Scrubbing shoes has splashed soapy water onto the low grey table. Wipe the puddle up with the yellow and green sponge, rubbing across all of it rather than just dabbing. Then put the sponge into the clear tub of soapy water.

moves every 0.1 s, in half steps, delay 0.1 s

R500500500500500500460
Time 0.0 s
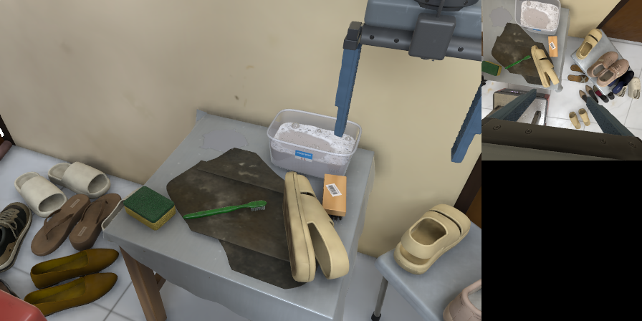C540 R549578341500600500592500461128e461465299

R487506506500494500460
R468514513500486500460
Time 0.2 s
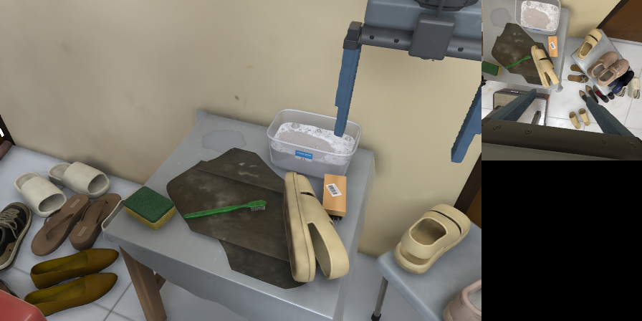C540 R548578342500600500592500461128e461465299

R444524524500478500500
R425534532500470500460
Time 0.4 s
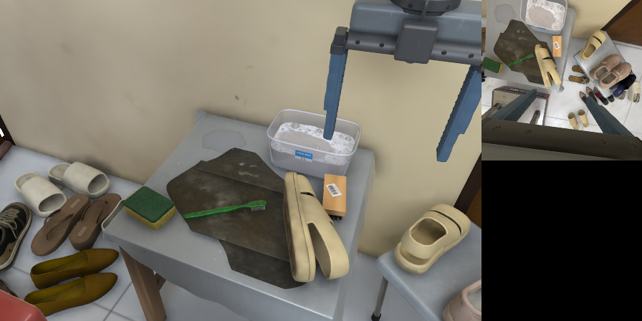C540 R544580343500600500594500467115e460464299

R414540538500464500500
R411542538500462500500
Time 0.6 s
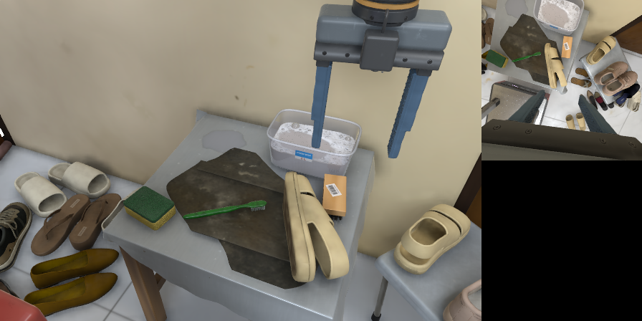C540 R535584347500600500598500479086e456463300

R411542535502462501500
R411540535502462501500
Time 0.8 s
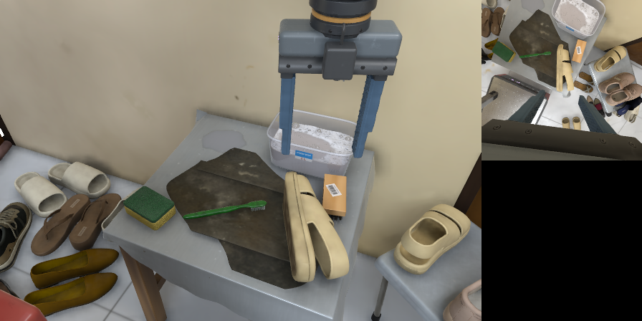C540 R525589351500600499600500494086e452462300

R411540538502462501500
R411542538500464500500
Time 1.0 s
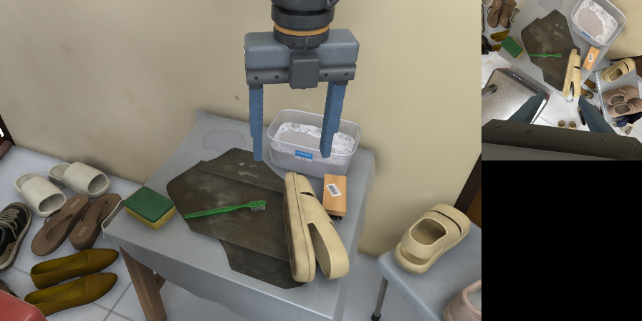C540 R516593355500600500600500508086e449461300

R411540538500464500500
R411540538502462501500
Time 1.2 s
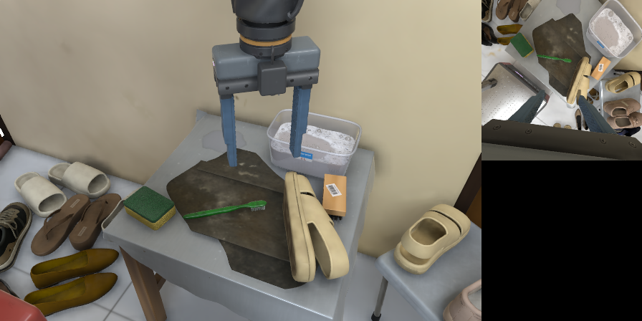C540 R506598359501600499598499522086e446461301

R411542538501462503500
R411542538501462503500
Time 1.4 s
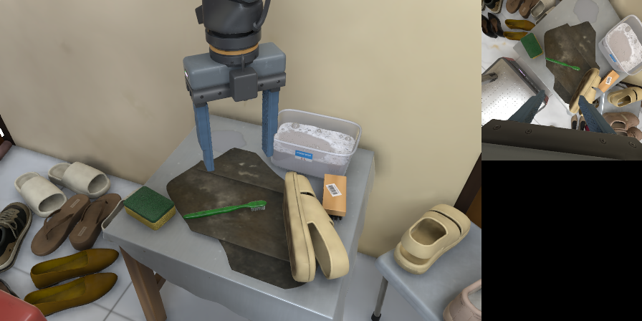C540 R496602363501600500593499536086e444461303

R411540538502464501500
R410540537502464501500
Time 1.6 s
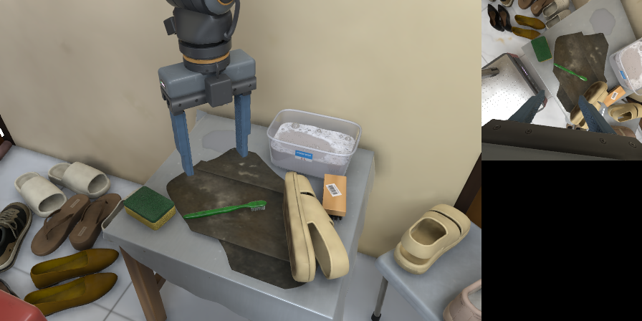C540 R487607367500600499587500549086e443461306

R410542537501462503500
R411542538501462503500
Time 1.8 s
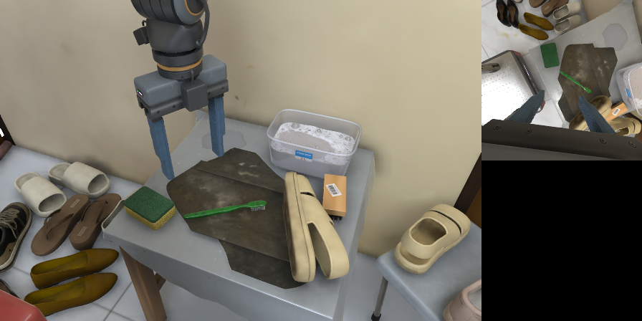C540 R477611371501600499580500560086e441462308

R414544538502464501500
R415548536502466501500
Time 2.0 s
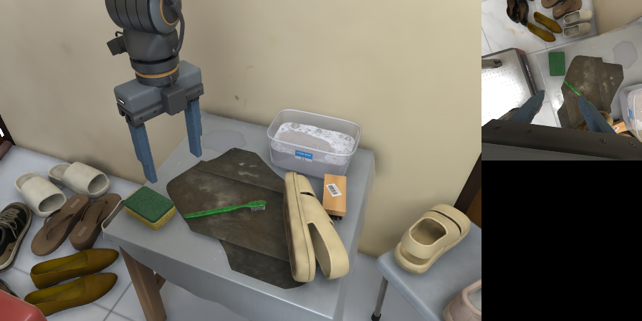C540 R467616375501600499570500571086e440463313

R431554530501472503500
R454560520501480503500
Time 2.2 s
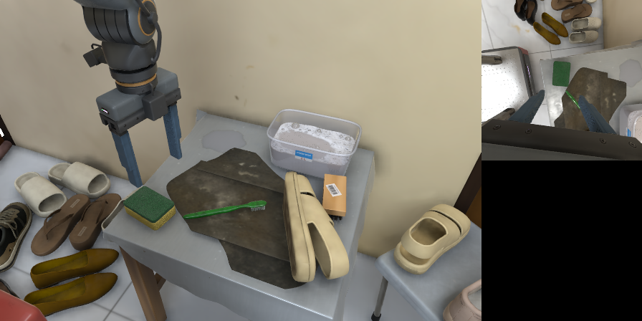C540 R458621379501600499561500579086e438464318

R476554511502490501500
R492540505
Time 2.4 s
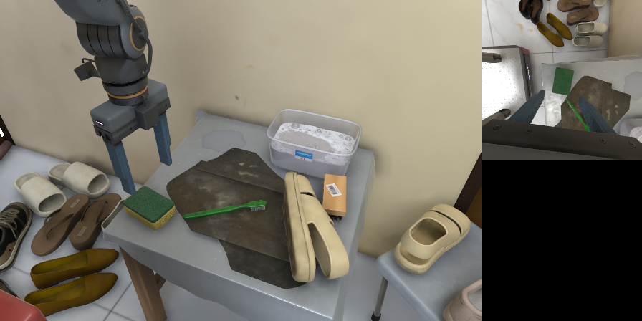C540 R454628380500600499556500583086e438467325

R499522502
hold
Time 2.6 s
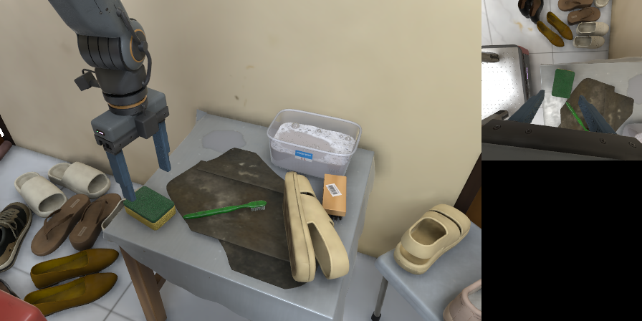C540 R454632381500600500555500583086e439469329

hold
R499502502
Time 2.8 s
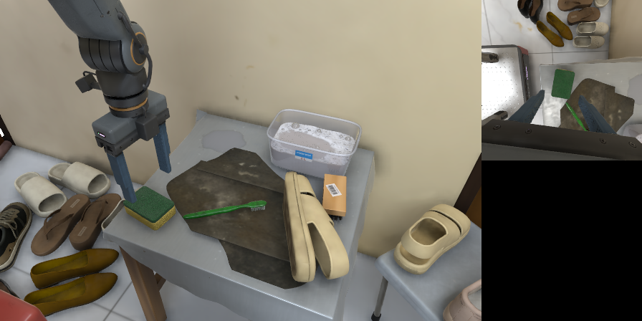C540 R454632381500600500555500583086e439469329

R494518506500502500500
R489536510500504500500
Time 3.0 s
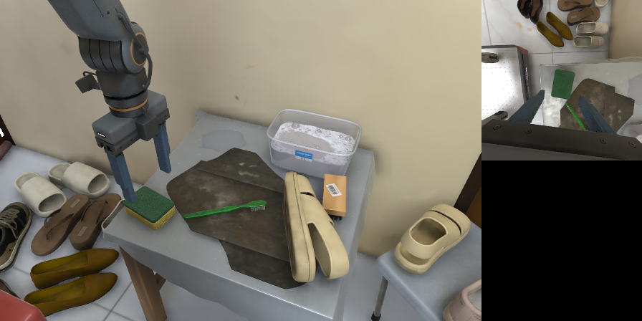C540 R453633381500600500556500583086e439470330

R486554510500504500500
R487566509500504500500
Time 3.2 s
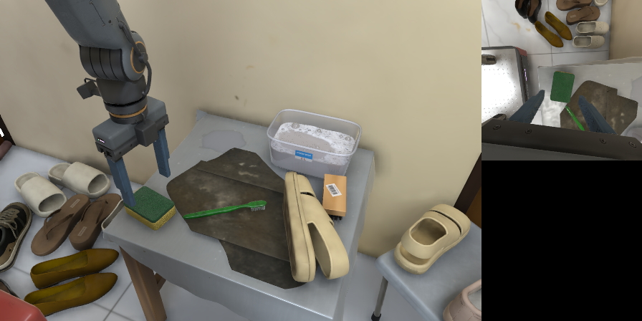C540 R452637382500600500557500582086e439472333

R492566505
R496556502
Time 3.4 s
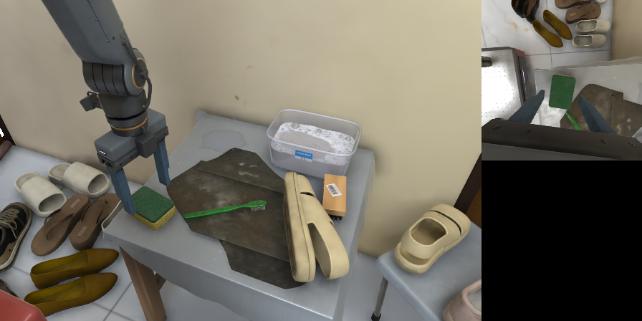C540 R451645383500600500558500581086e440476340

R500538500
R502524501
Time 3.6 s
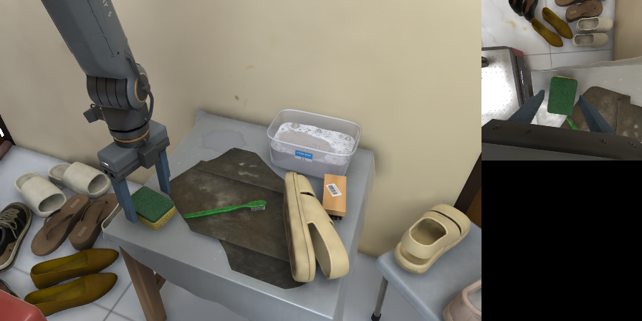C540 R451651383500600500558500581086e441480346

hold
R500502500
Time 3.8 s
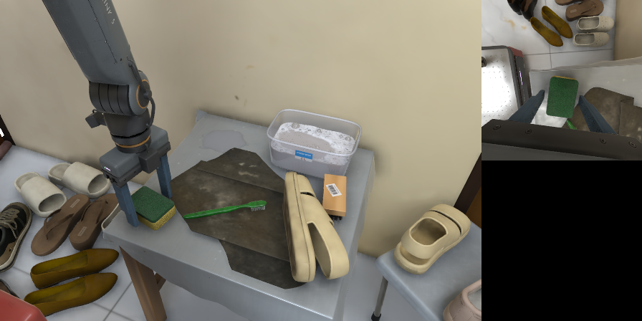C540 R451653383500600500558500581086e442482348

hold
hold
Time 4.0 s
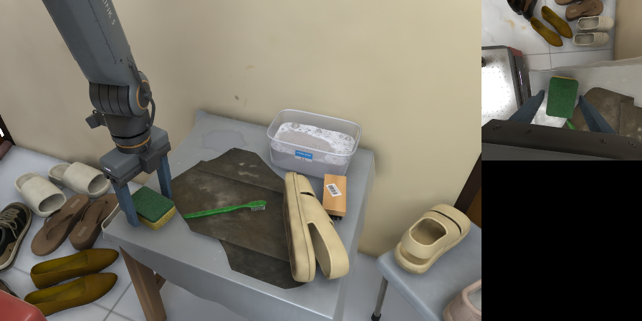C540 R451653383500600500558500581086e442482348

R500500500500502500460
hold
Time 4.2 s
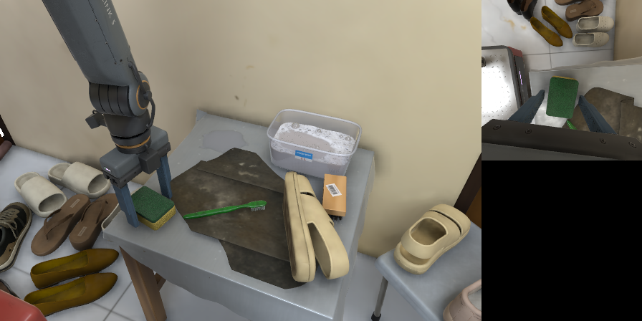C540 R451653383500600500558500581086e442482348

hold
hold
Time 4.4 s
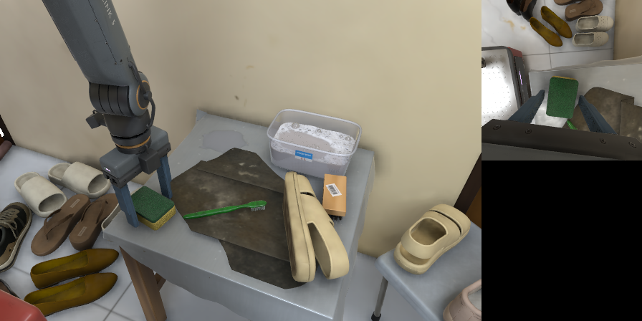C540 R451653383500600500559500581078e442482348

hold
R500500500500500500496
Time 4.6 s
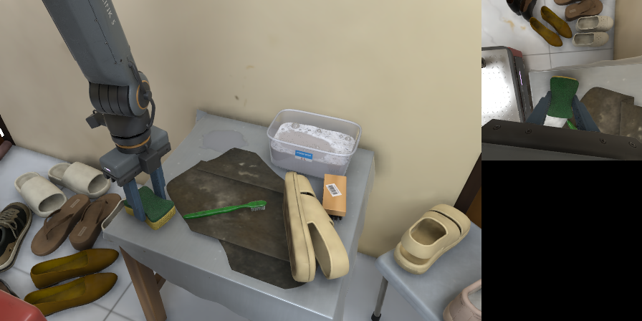C540 R451653383500600500559500581048e442482348

hold
hold
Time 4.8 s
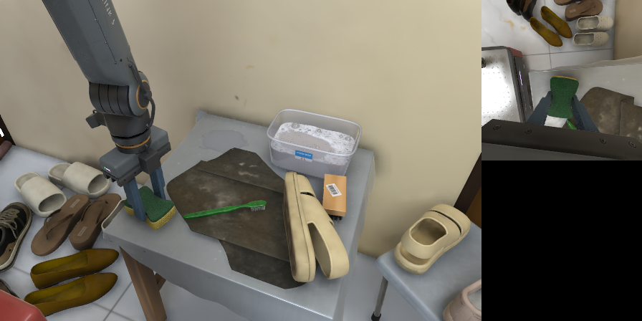C540 R451653383500600500559500581047e442482348

R499498502
R503480509500504500500
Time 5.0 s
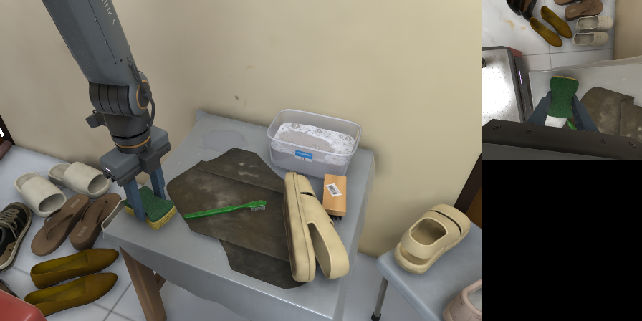C540 R451652383500600500559500581047e442482348

R508458521500510500500
R514444537500520500500
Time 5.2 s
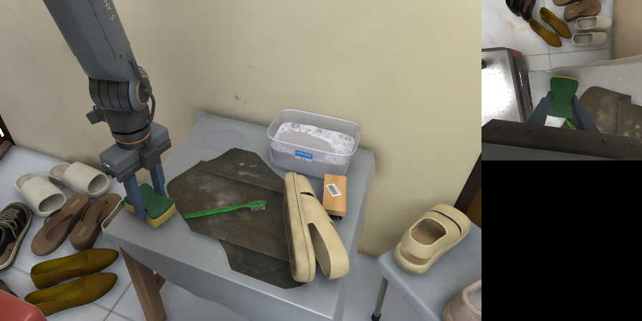C540 R451650385500600500560500580047e442481347

R520444551500530500500
R525458561500536500500
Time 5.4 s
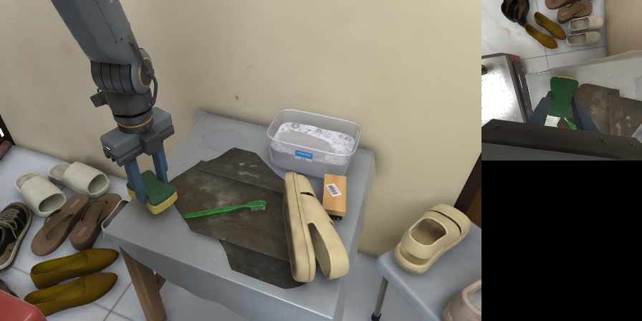C540 R453643389500600500567500574047e441478343

R524476566500536500500
R524492563500536500500
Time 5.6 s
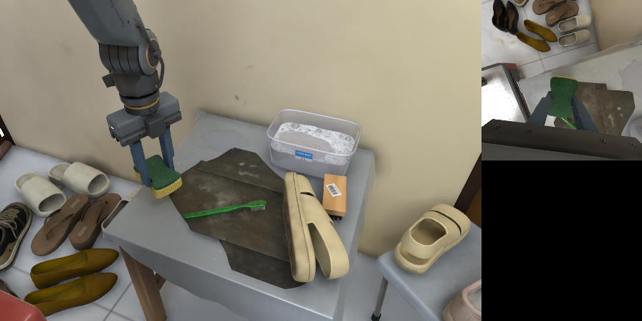C540 R456639396500600500577500564047e441478342

R524498563500536500500
R524500563502536501500
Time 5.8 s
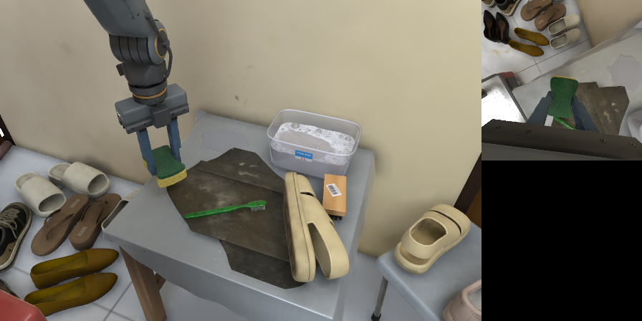C540 R458639403500600500585500553047e442480345

R524500563502536501500
R524500563500536500500
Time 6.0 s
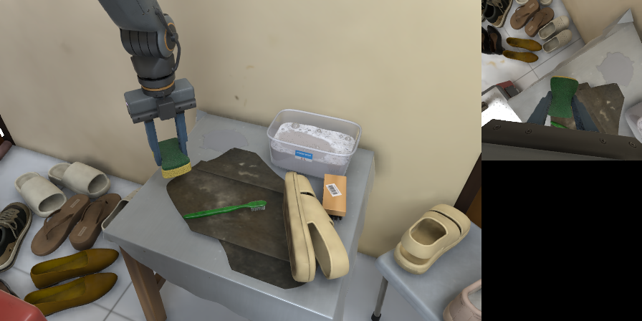C540 R461639410500600500591500541047e443482348

R524500563500536500500
R524500563501536498500
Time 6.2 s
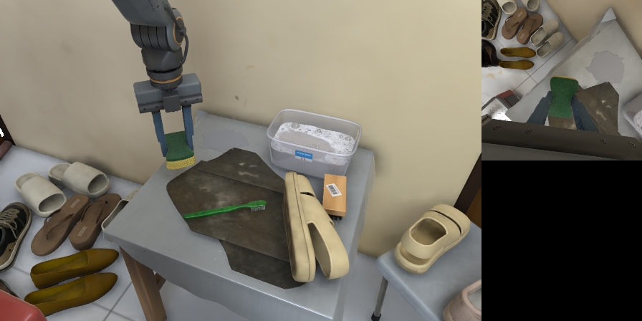C540 R463639417500600499596500528047e445486351

R524498563501536498500
R522500562502536501500
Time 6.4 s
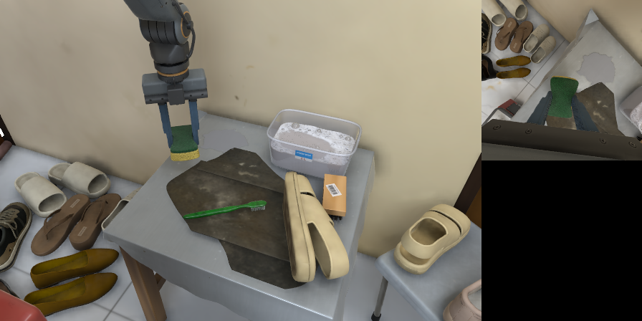C540 R466639424500600500599500514047e446489354

R522500562502534501500
R524500563500534500500
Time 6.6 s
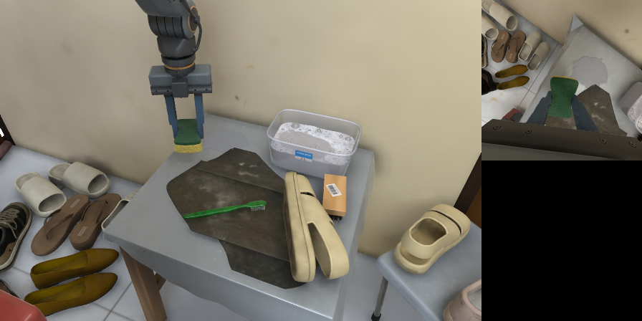C540 R468639430499600500600501501047e447492357

R524502566501536498500
R526510567501536498500
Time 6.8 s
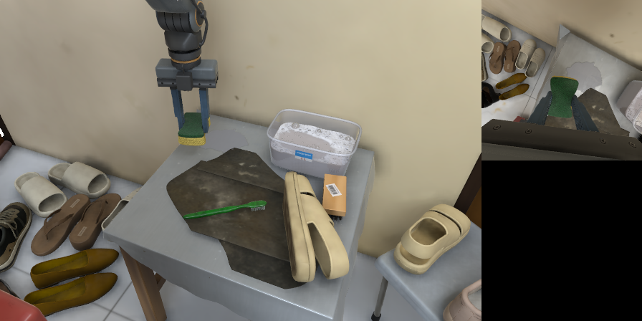C540 R471639437500600499599500488047e448497361

R525518568502534501500
R523530560502528501500
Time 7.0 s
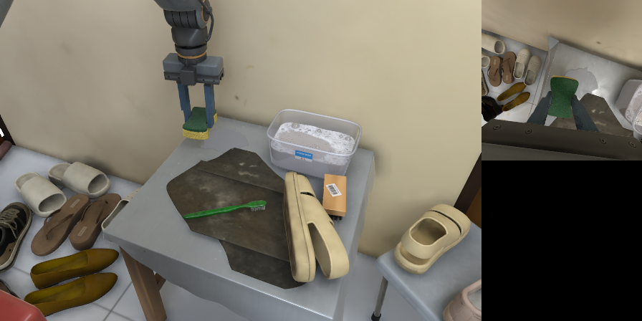C540 R474640445500600499597500474047e450502365

R520538551501520498500
R513532535501512498500
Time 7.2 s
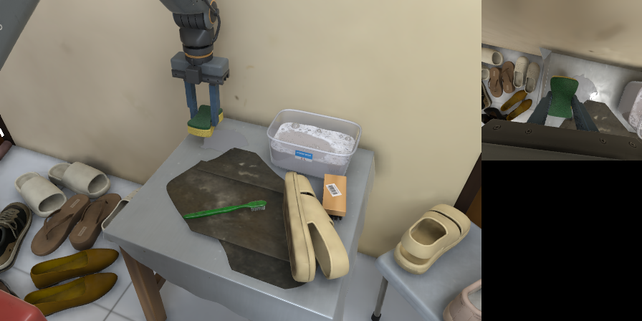C540 R476644451500600499594500465047e451509369

R506522520
R503510509502502501500
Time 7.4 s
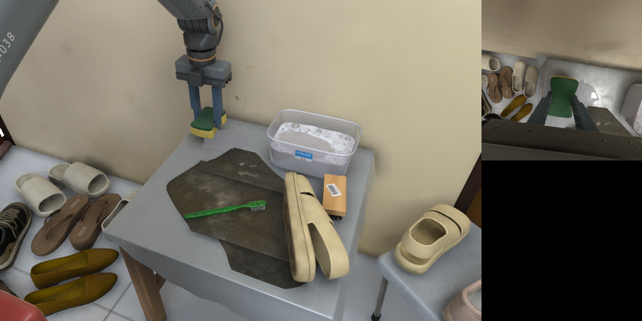C540 R477647454500600499592500461047e452514372

hold
hold
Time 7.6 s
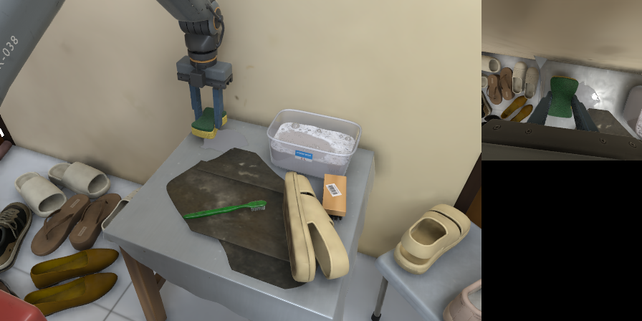C540 R477648455500600500592500461047e453516372

R500500500501500498500
R500500500
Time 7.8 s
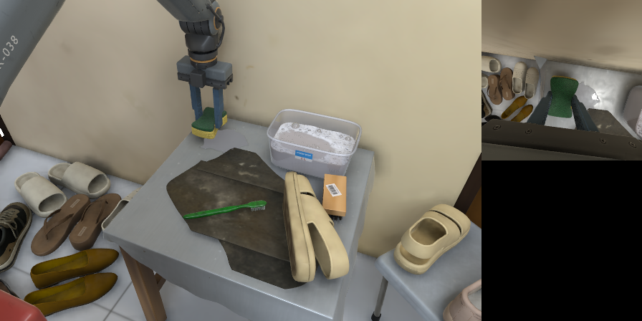C540 R478648455500600500592500461047e453516372

hold
R500502500
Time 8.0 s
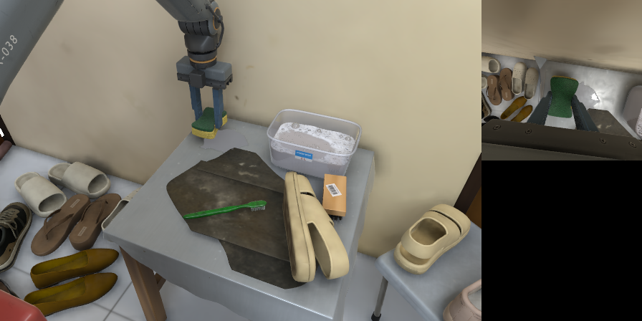C540 R477648455500600500592500461047e453516372

R501514503
R501526506
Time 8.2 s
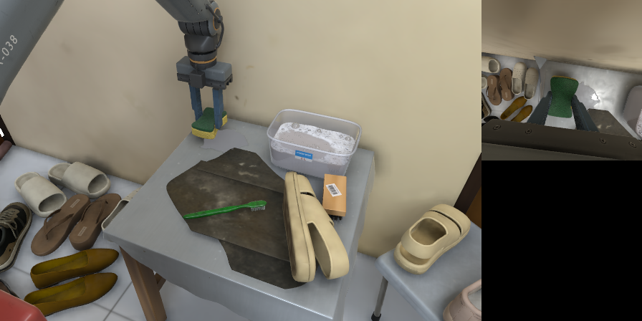C540 R477649455500600500592500461047e453516372

R500528507
R504520505
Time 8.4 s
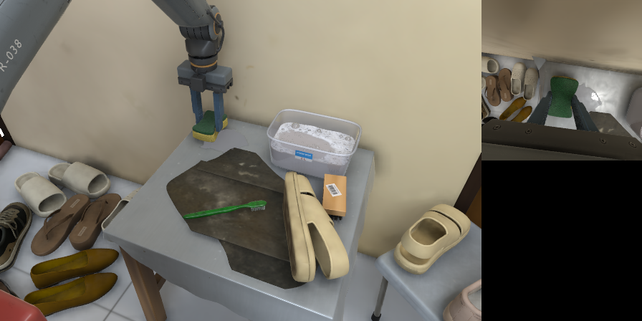C540 R478652456500600500592500461047e453518373

R518510497
R536506488
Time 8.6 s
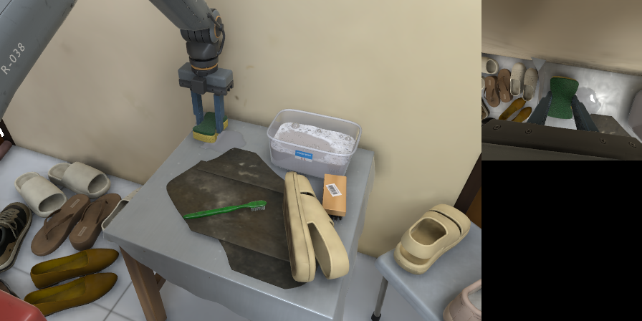C540 R478653456500600500592500461047e453520374

R559504478
R573504471
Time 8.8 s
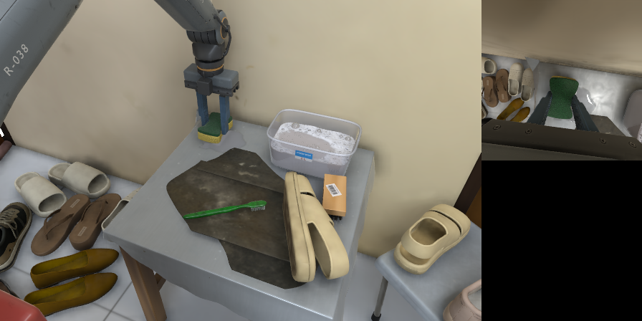C540 R483653455500600500592500461047e455520374

R583504467
R580504468
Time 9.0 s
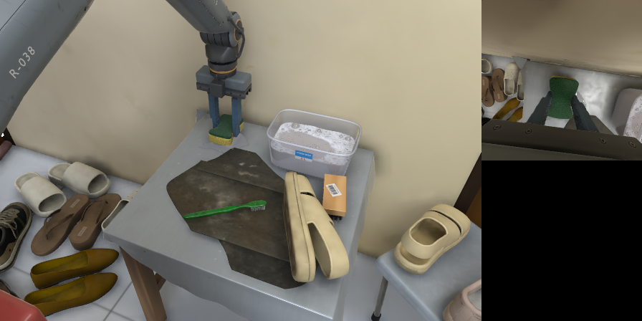C540 R491653452500600501592500461047e459520372

R567504474
R546504480
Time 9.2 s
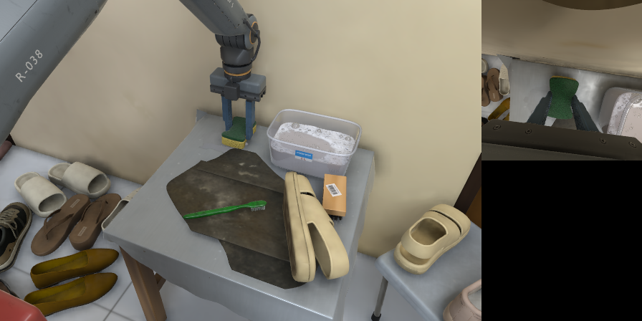C540 R499654449500600501592501461047e464520371

R508504488
R469502497
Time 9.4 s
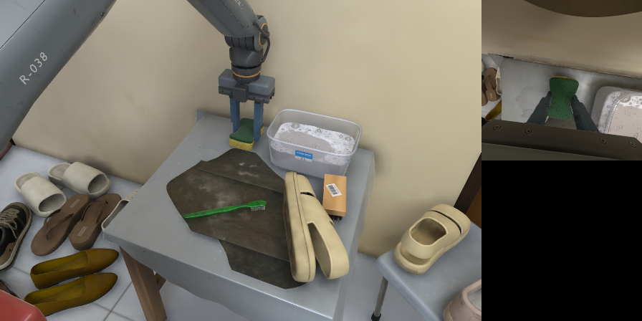C540 R503654447500600501592501461047e466521369

R437502502
R416504505
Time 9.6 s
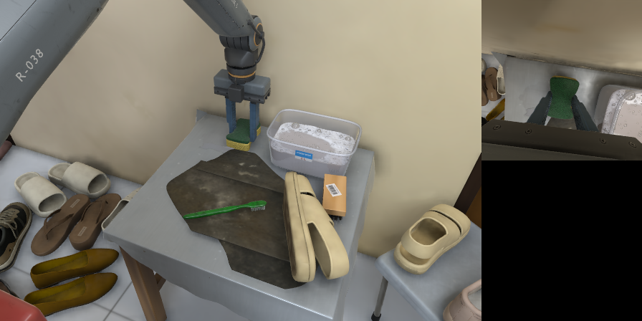C540 R498653447500600501592500461047e465519369

R407504504
R410502504
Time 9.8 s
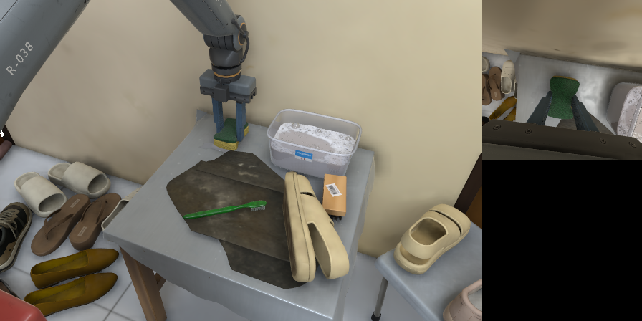C540 R489654448501600501592500461047e461517370

R424504504
R447502502
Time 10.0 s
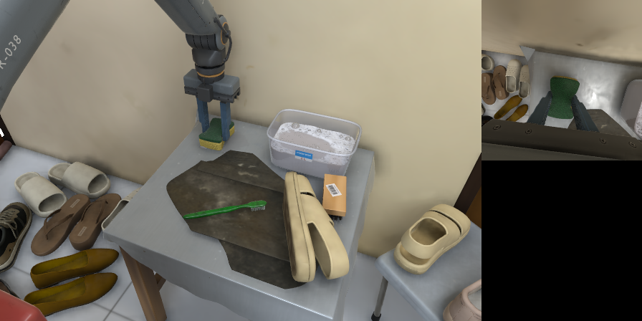C540 R480654449501600500592499461047e456515371

R489502495
R528504490
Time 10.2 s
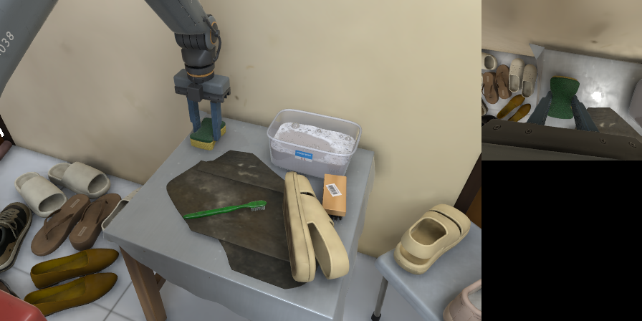C540 R476653449501600500592499461047e452514371

R560504481
R574504476
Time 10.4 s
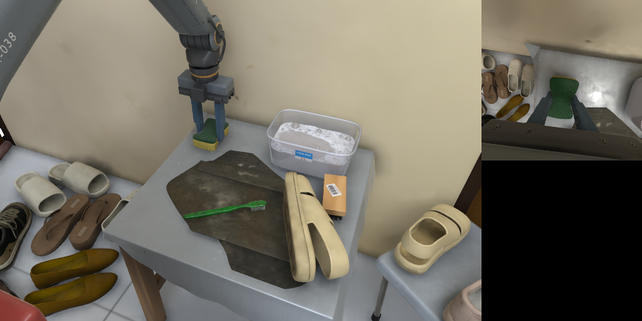C540 R480654447500600500592500461047e454514371

R571504479
R551502483
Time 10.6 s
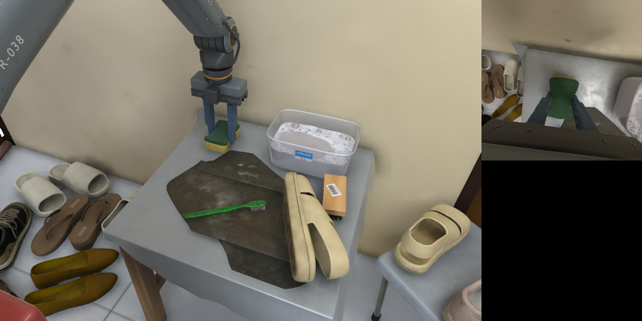C540 R488654445500600501592500461047e458514370

R512502489
R475502494
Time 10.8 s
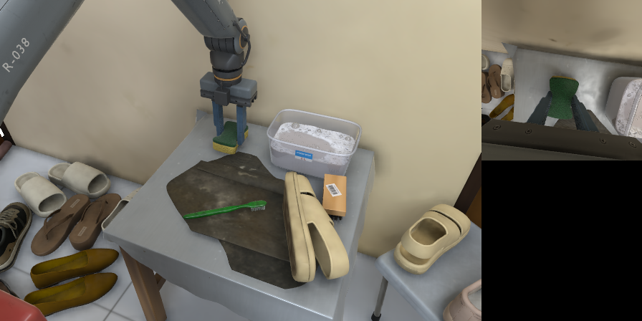C540 R492654444500600501592500461047e461515369

R446504496
R432504495
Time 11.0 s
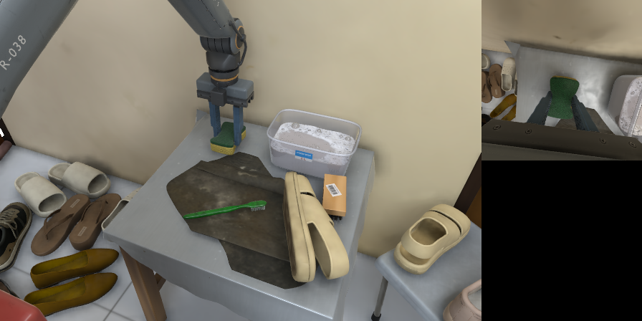C540 R489653443500600501592500461047e460514369

R433504493
R448500495
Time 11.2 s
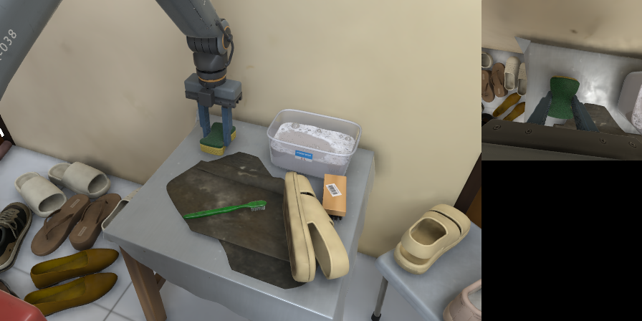C540 R482654443501600501592500461047e456512369

R472482496
R495462497
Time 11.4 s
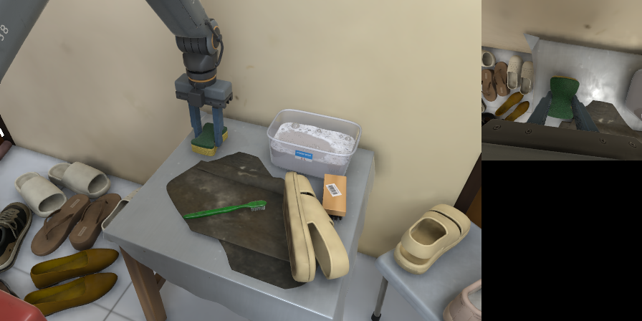C540 R477653442501600500592499461047e453510369

R518436495
R533424490499500502500
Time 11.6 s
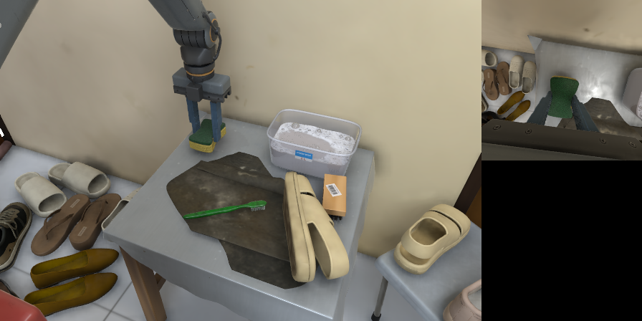C540 R477648442501600500592500461047e453507367

R549422486
R563430483
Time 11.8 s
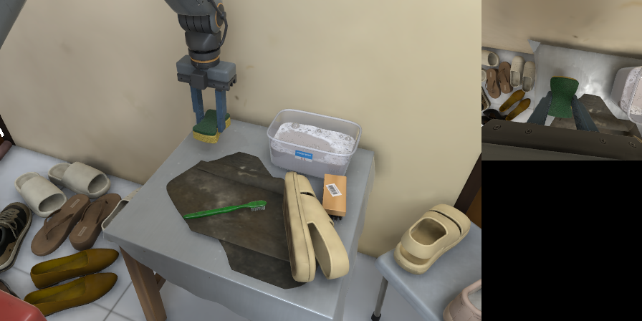C540 R482639441500600500592500461047e454503364

R571436482
R574440481
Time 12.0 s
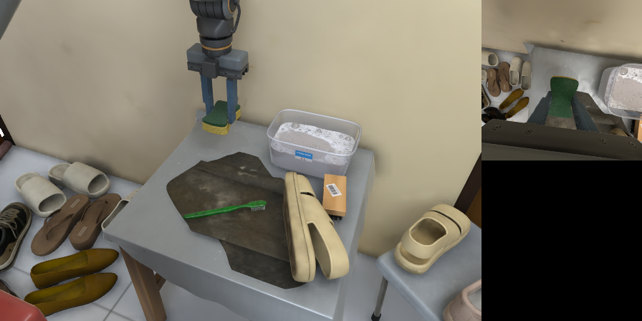C540 R489632439500600500592500461047e456499360

R580456480
R581472478
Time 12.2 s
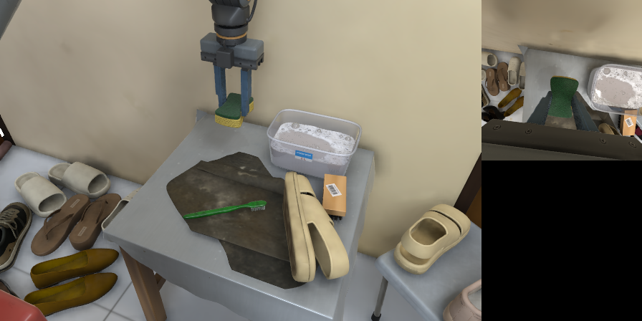C540 R497626437500600500592501461047e459497357

R574488481
R559494486
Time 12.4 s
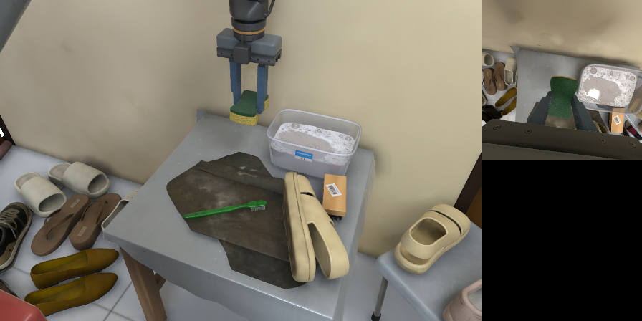C540 R506623435499600500592501461047e463497355

R543498489
R526498493
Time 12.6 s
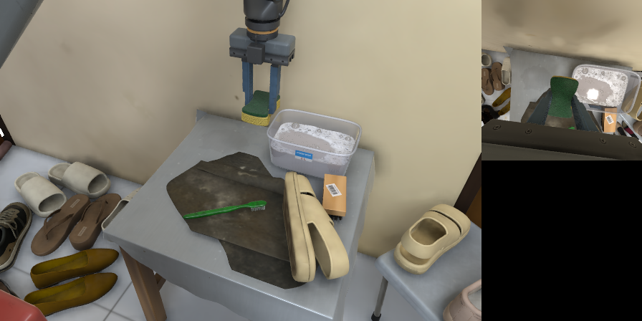C540 R512623433499600500592501461047e466498354

R514500497
hold
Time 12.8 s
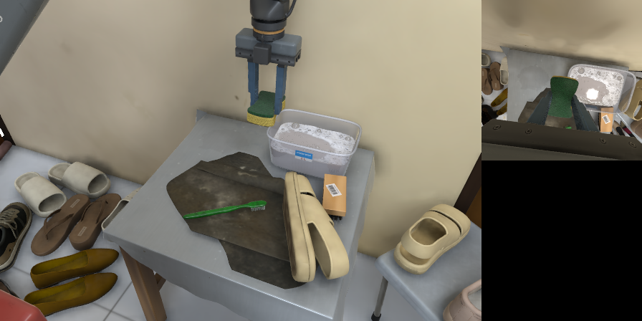C540 R514623433499600500592501461047e468499354

hold
hold
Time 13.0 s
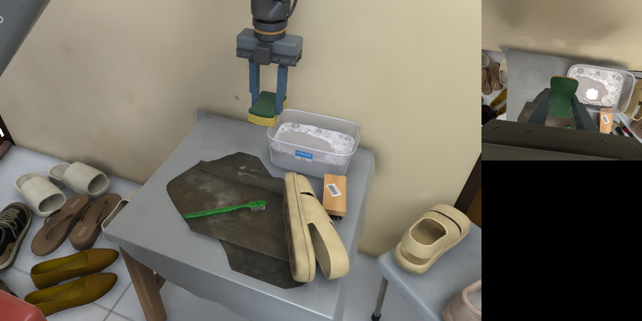C540 R514623433500600500592500461047e468499354

R522498495
R551498487
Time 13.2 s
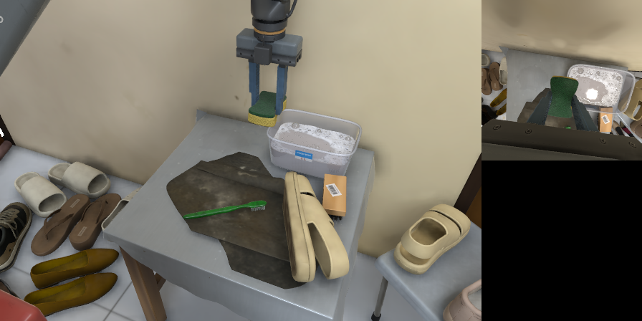C540 R515623433500600500592500461047e468499354

R578500481
R595504478
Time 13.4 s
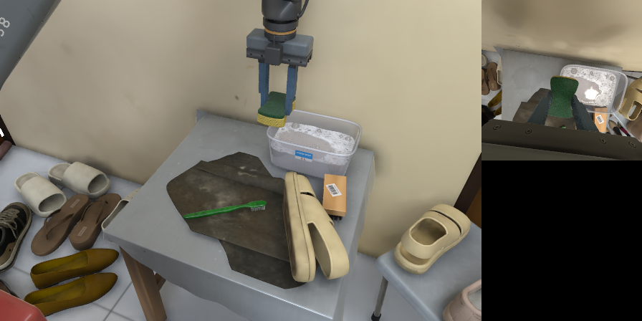C540 R522623431500600500592500461047e471500354

R598514477
R587528480
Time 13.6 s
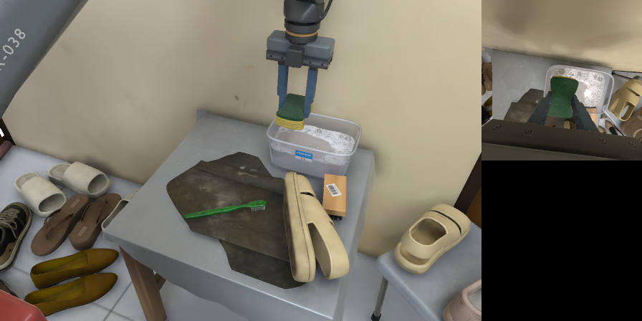C540 R532624429499600500592501461047e476503353

R556550486
R525568495
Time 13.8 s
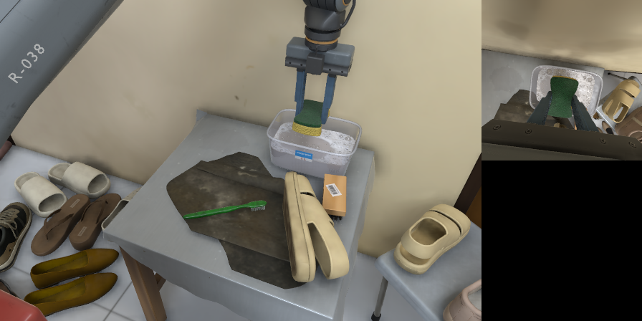C540 R541627427499600500592501461047e481508353

R507574500
R500568500
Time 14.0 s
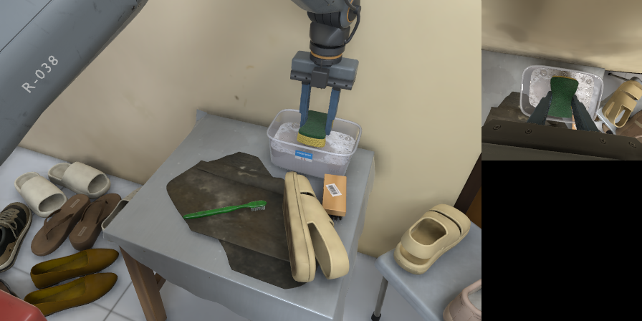C540 R543635426499600500592501461047e484513354

R500550500
R499532502
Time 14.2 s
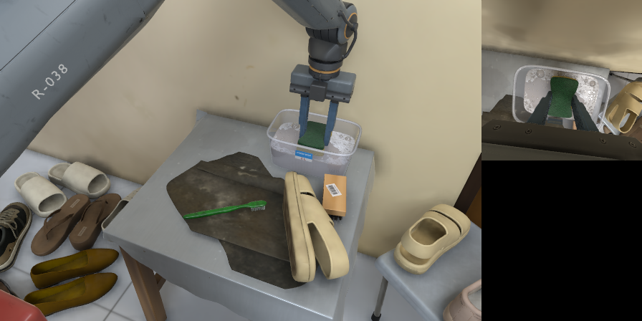C540 R542642426499600500592500461047e485517355

R500514500
hold
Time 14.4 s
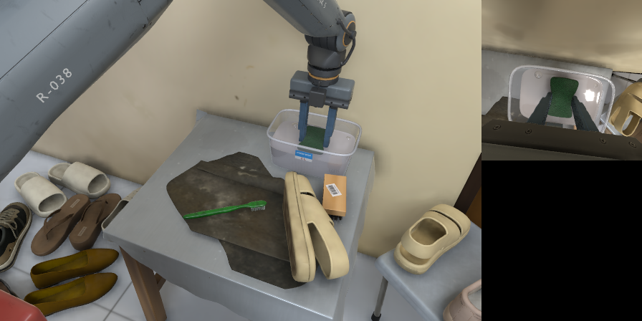C540 R543645426500600500592500461047e486519356

R500500500
hold
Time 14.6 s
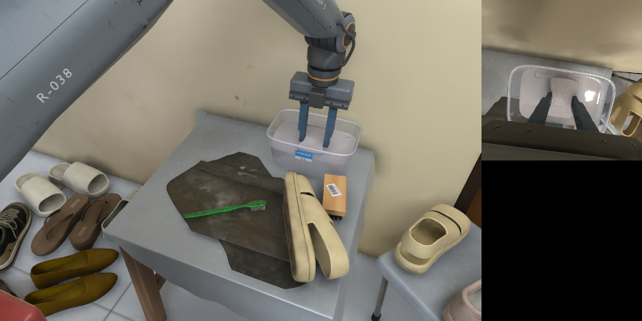C540 R543645426500600500592500461047e486519356

R500500500500500500531
hold
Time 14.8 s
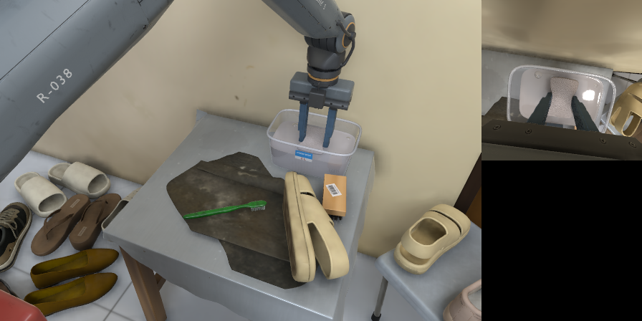C540 R543645426500600500592500461047e486519356

hold
hold
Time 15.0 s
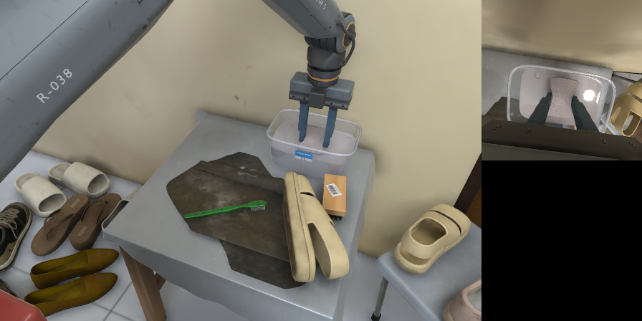C540 R543645426500600500592500461047e486519356

hold
hold
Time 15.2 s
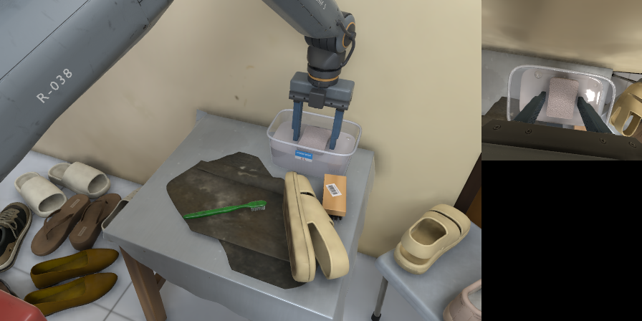C540 R543645426500600500592500461078e486519356

R500496500
R500476500
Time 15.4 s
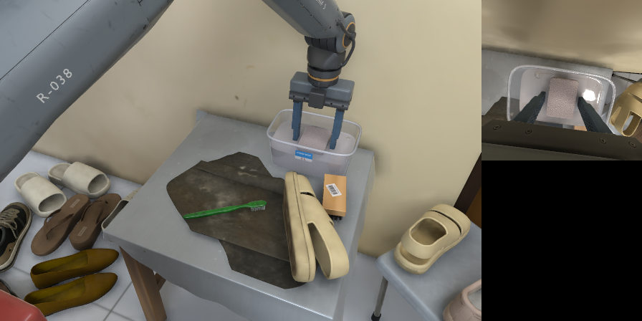C540 R543645426500600500592500461078e486519356

R500452500
R500426500
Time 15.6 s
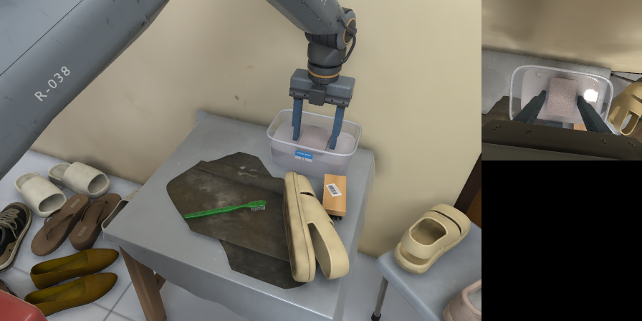C540 R543642426500600500592500461078e486518356

R498410499
R494402491
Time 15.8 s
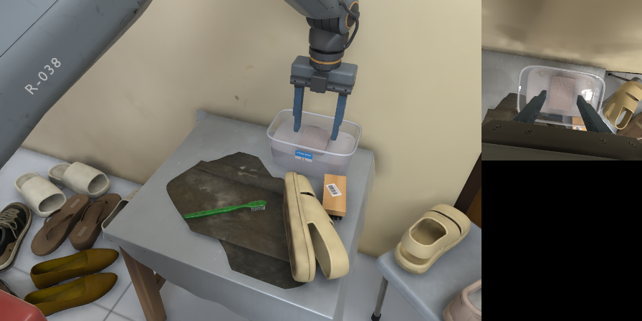C540 R543633426500600500592500461078e484514354

R492408483
R490420475
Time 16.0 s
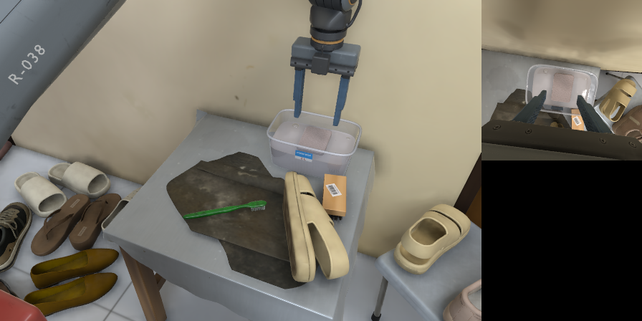C540 R542623425500600500592500461078e482508352

R488438471
R491458477
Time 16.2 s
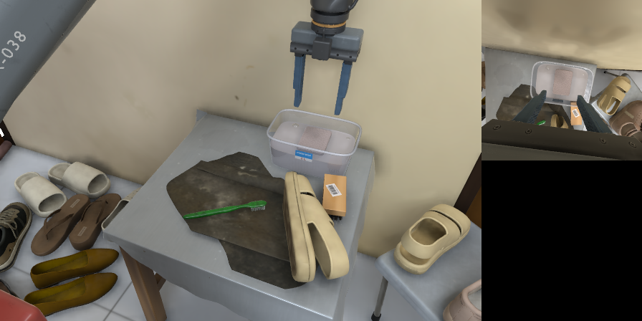C540 R541615422500600500592500461078e480502348

R493474486
R495488492
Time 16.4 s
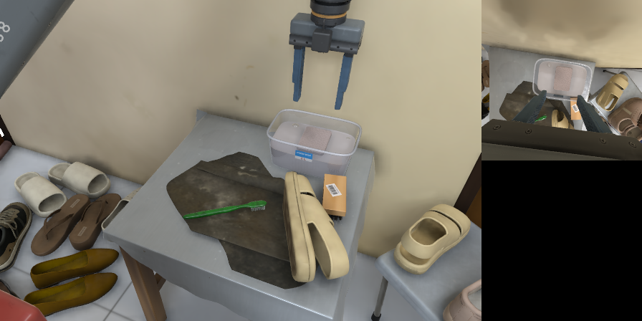C540 R540611420500600500592500461078e478498346

hold
hold
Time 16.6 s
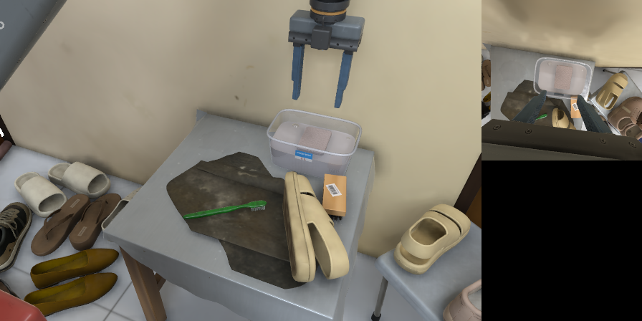C540 R539610419500600500592500461078e478496345

hold
hold
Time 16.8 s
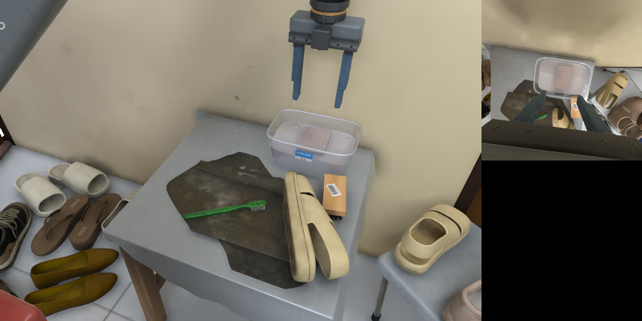C540 R539610419500600500592500461078e478496345

hold
hold
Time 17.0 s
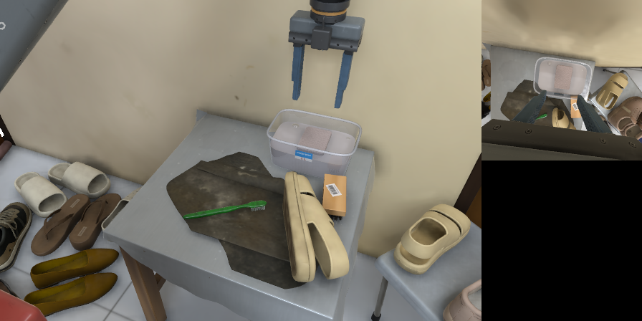C540 R539610419500600500592500461078e478496345

hold
hold
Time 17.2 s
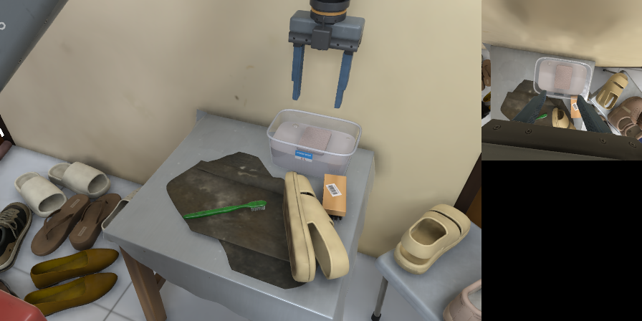C540 R539610419500600500592500461078e478496345

hold
hold
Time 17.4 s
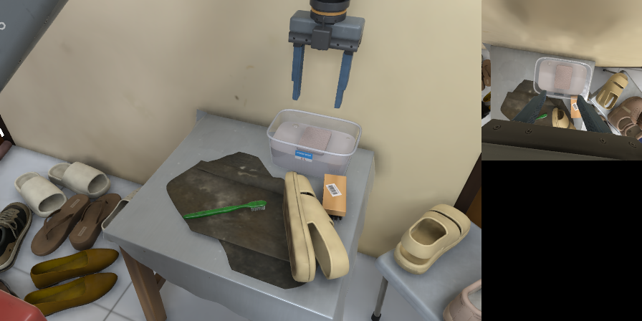C540 R539610419500600500592500461078e478496345

hold
hold
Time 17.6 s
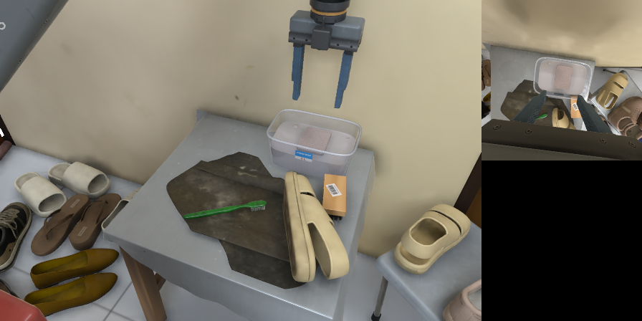C540 R539610419500600500592500461078e478496345

hold
hold
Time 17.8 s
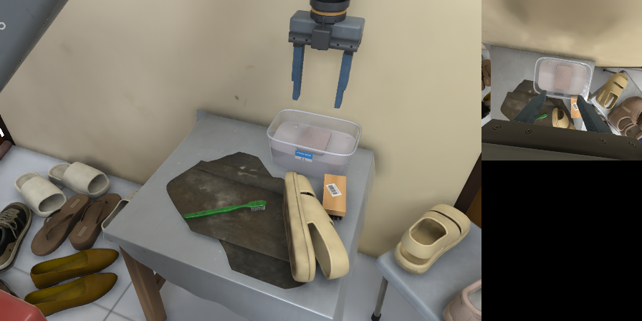C540 R539610419500600500592500461078e478496345

hold
hold
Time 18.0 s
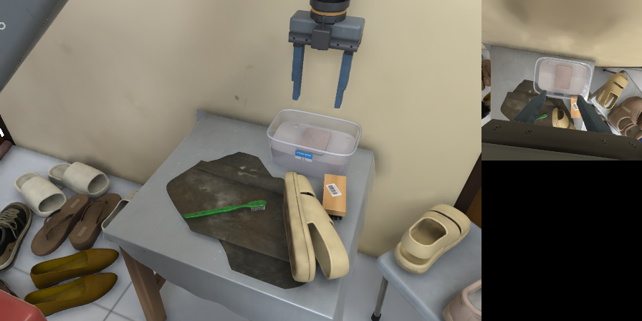C540 R539610419500600500592500461078e478496345

hold
hold
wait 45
done
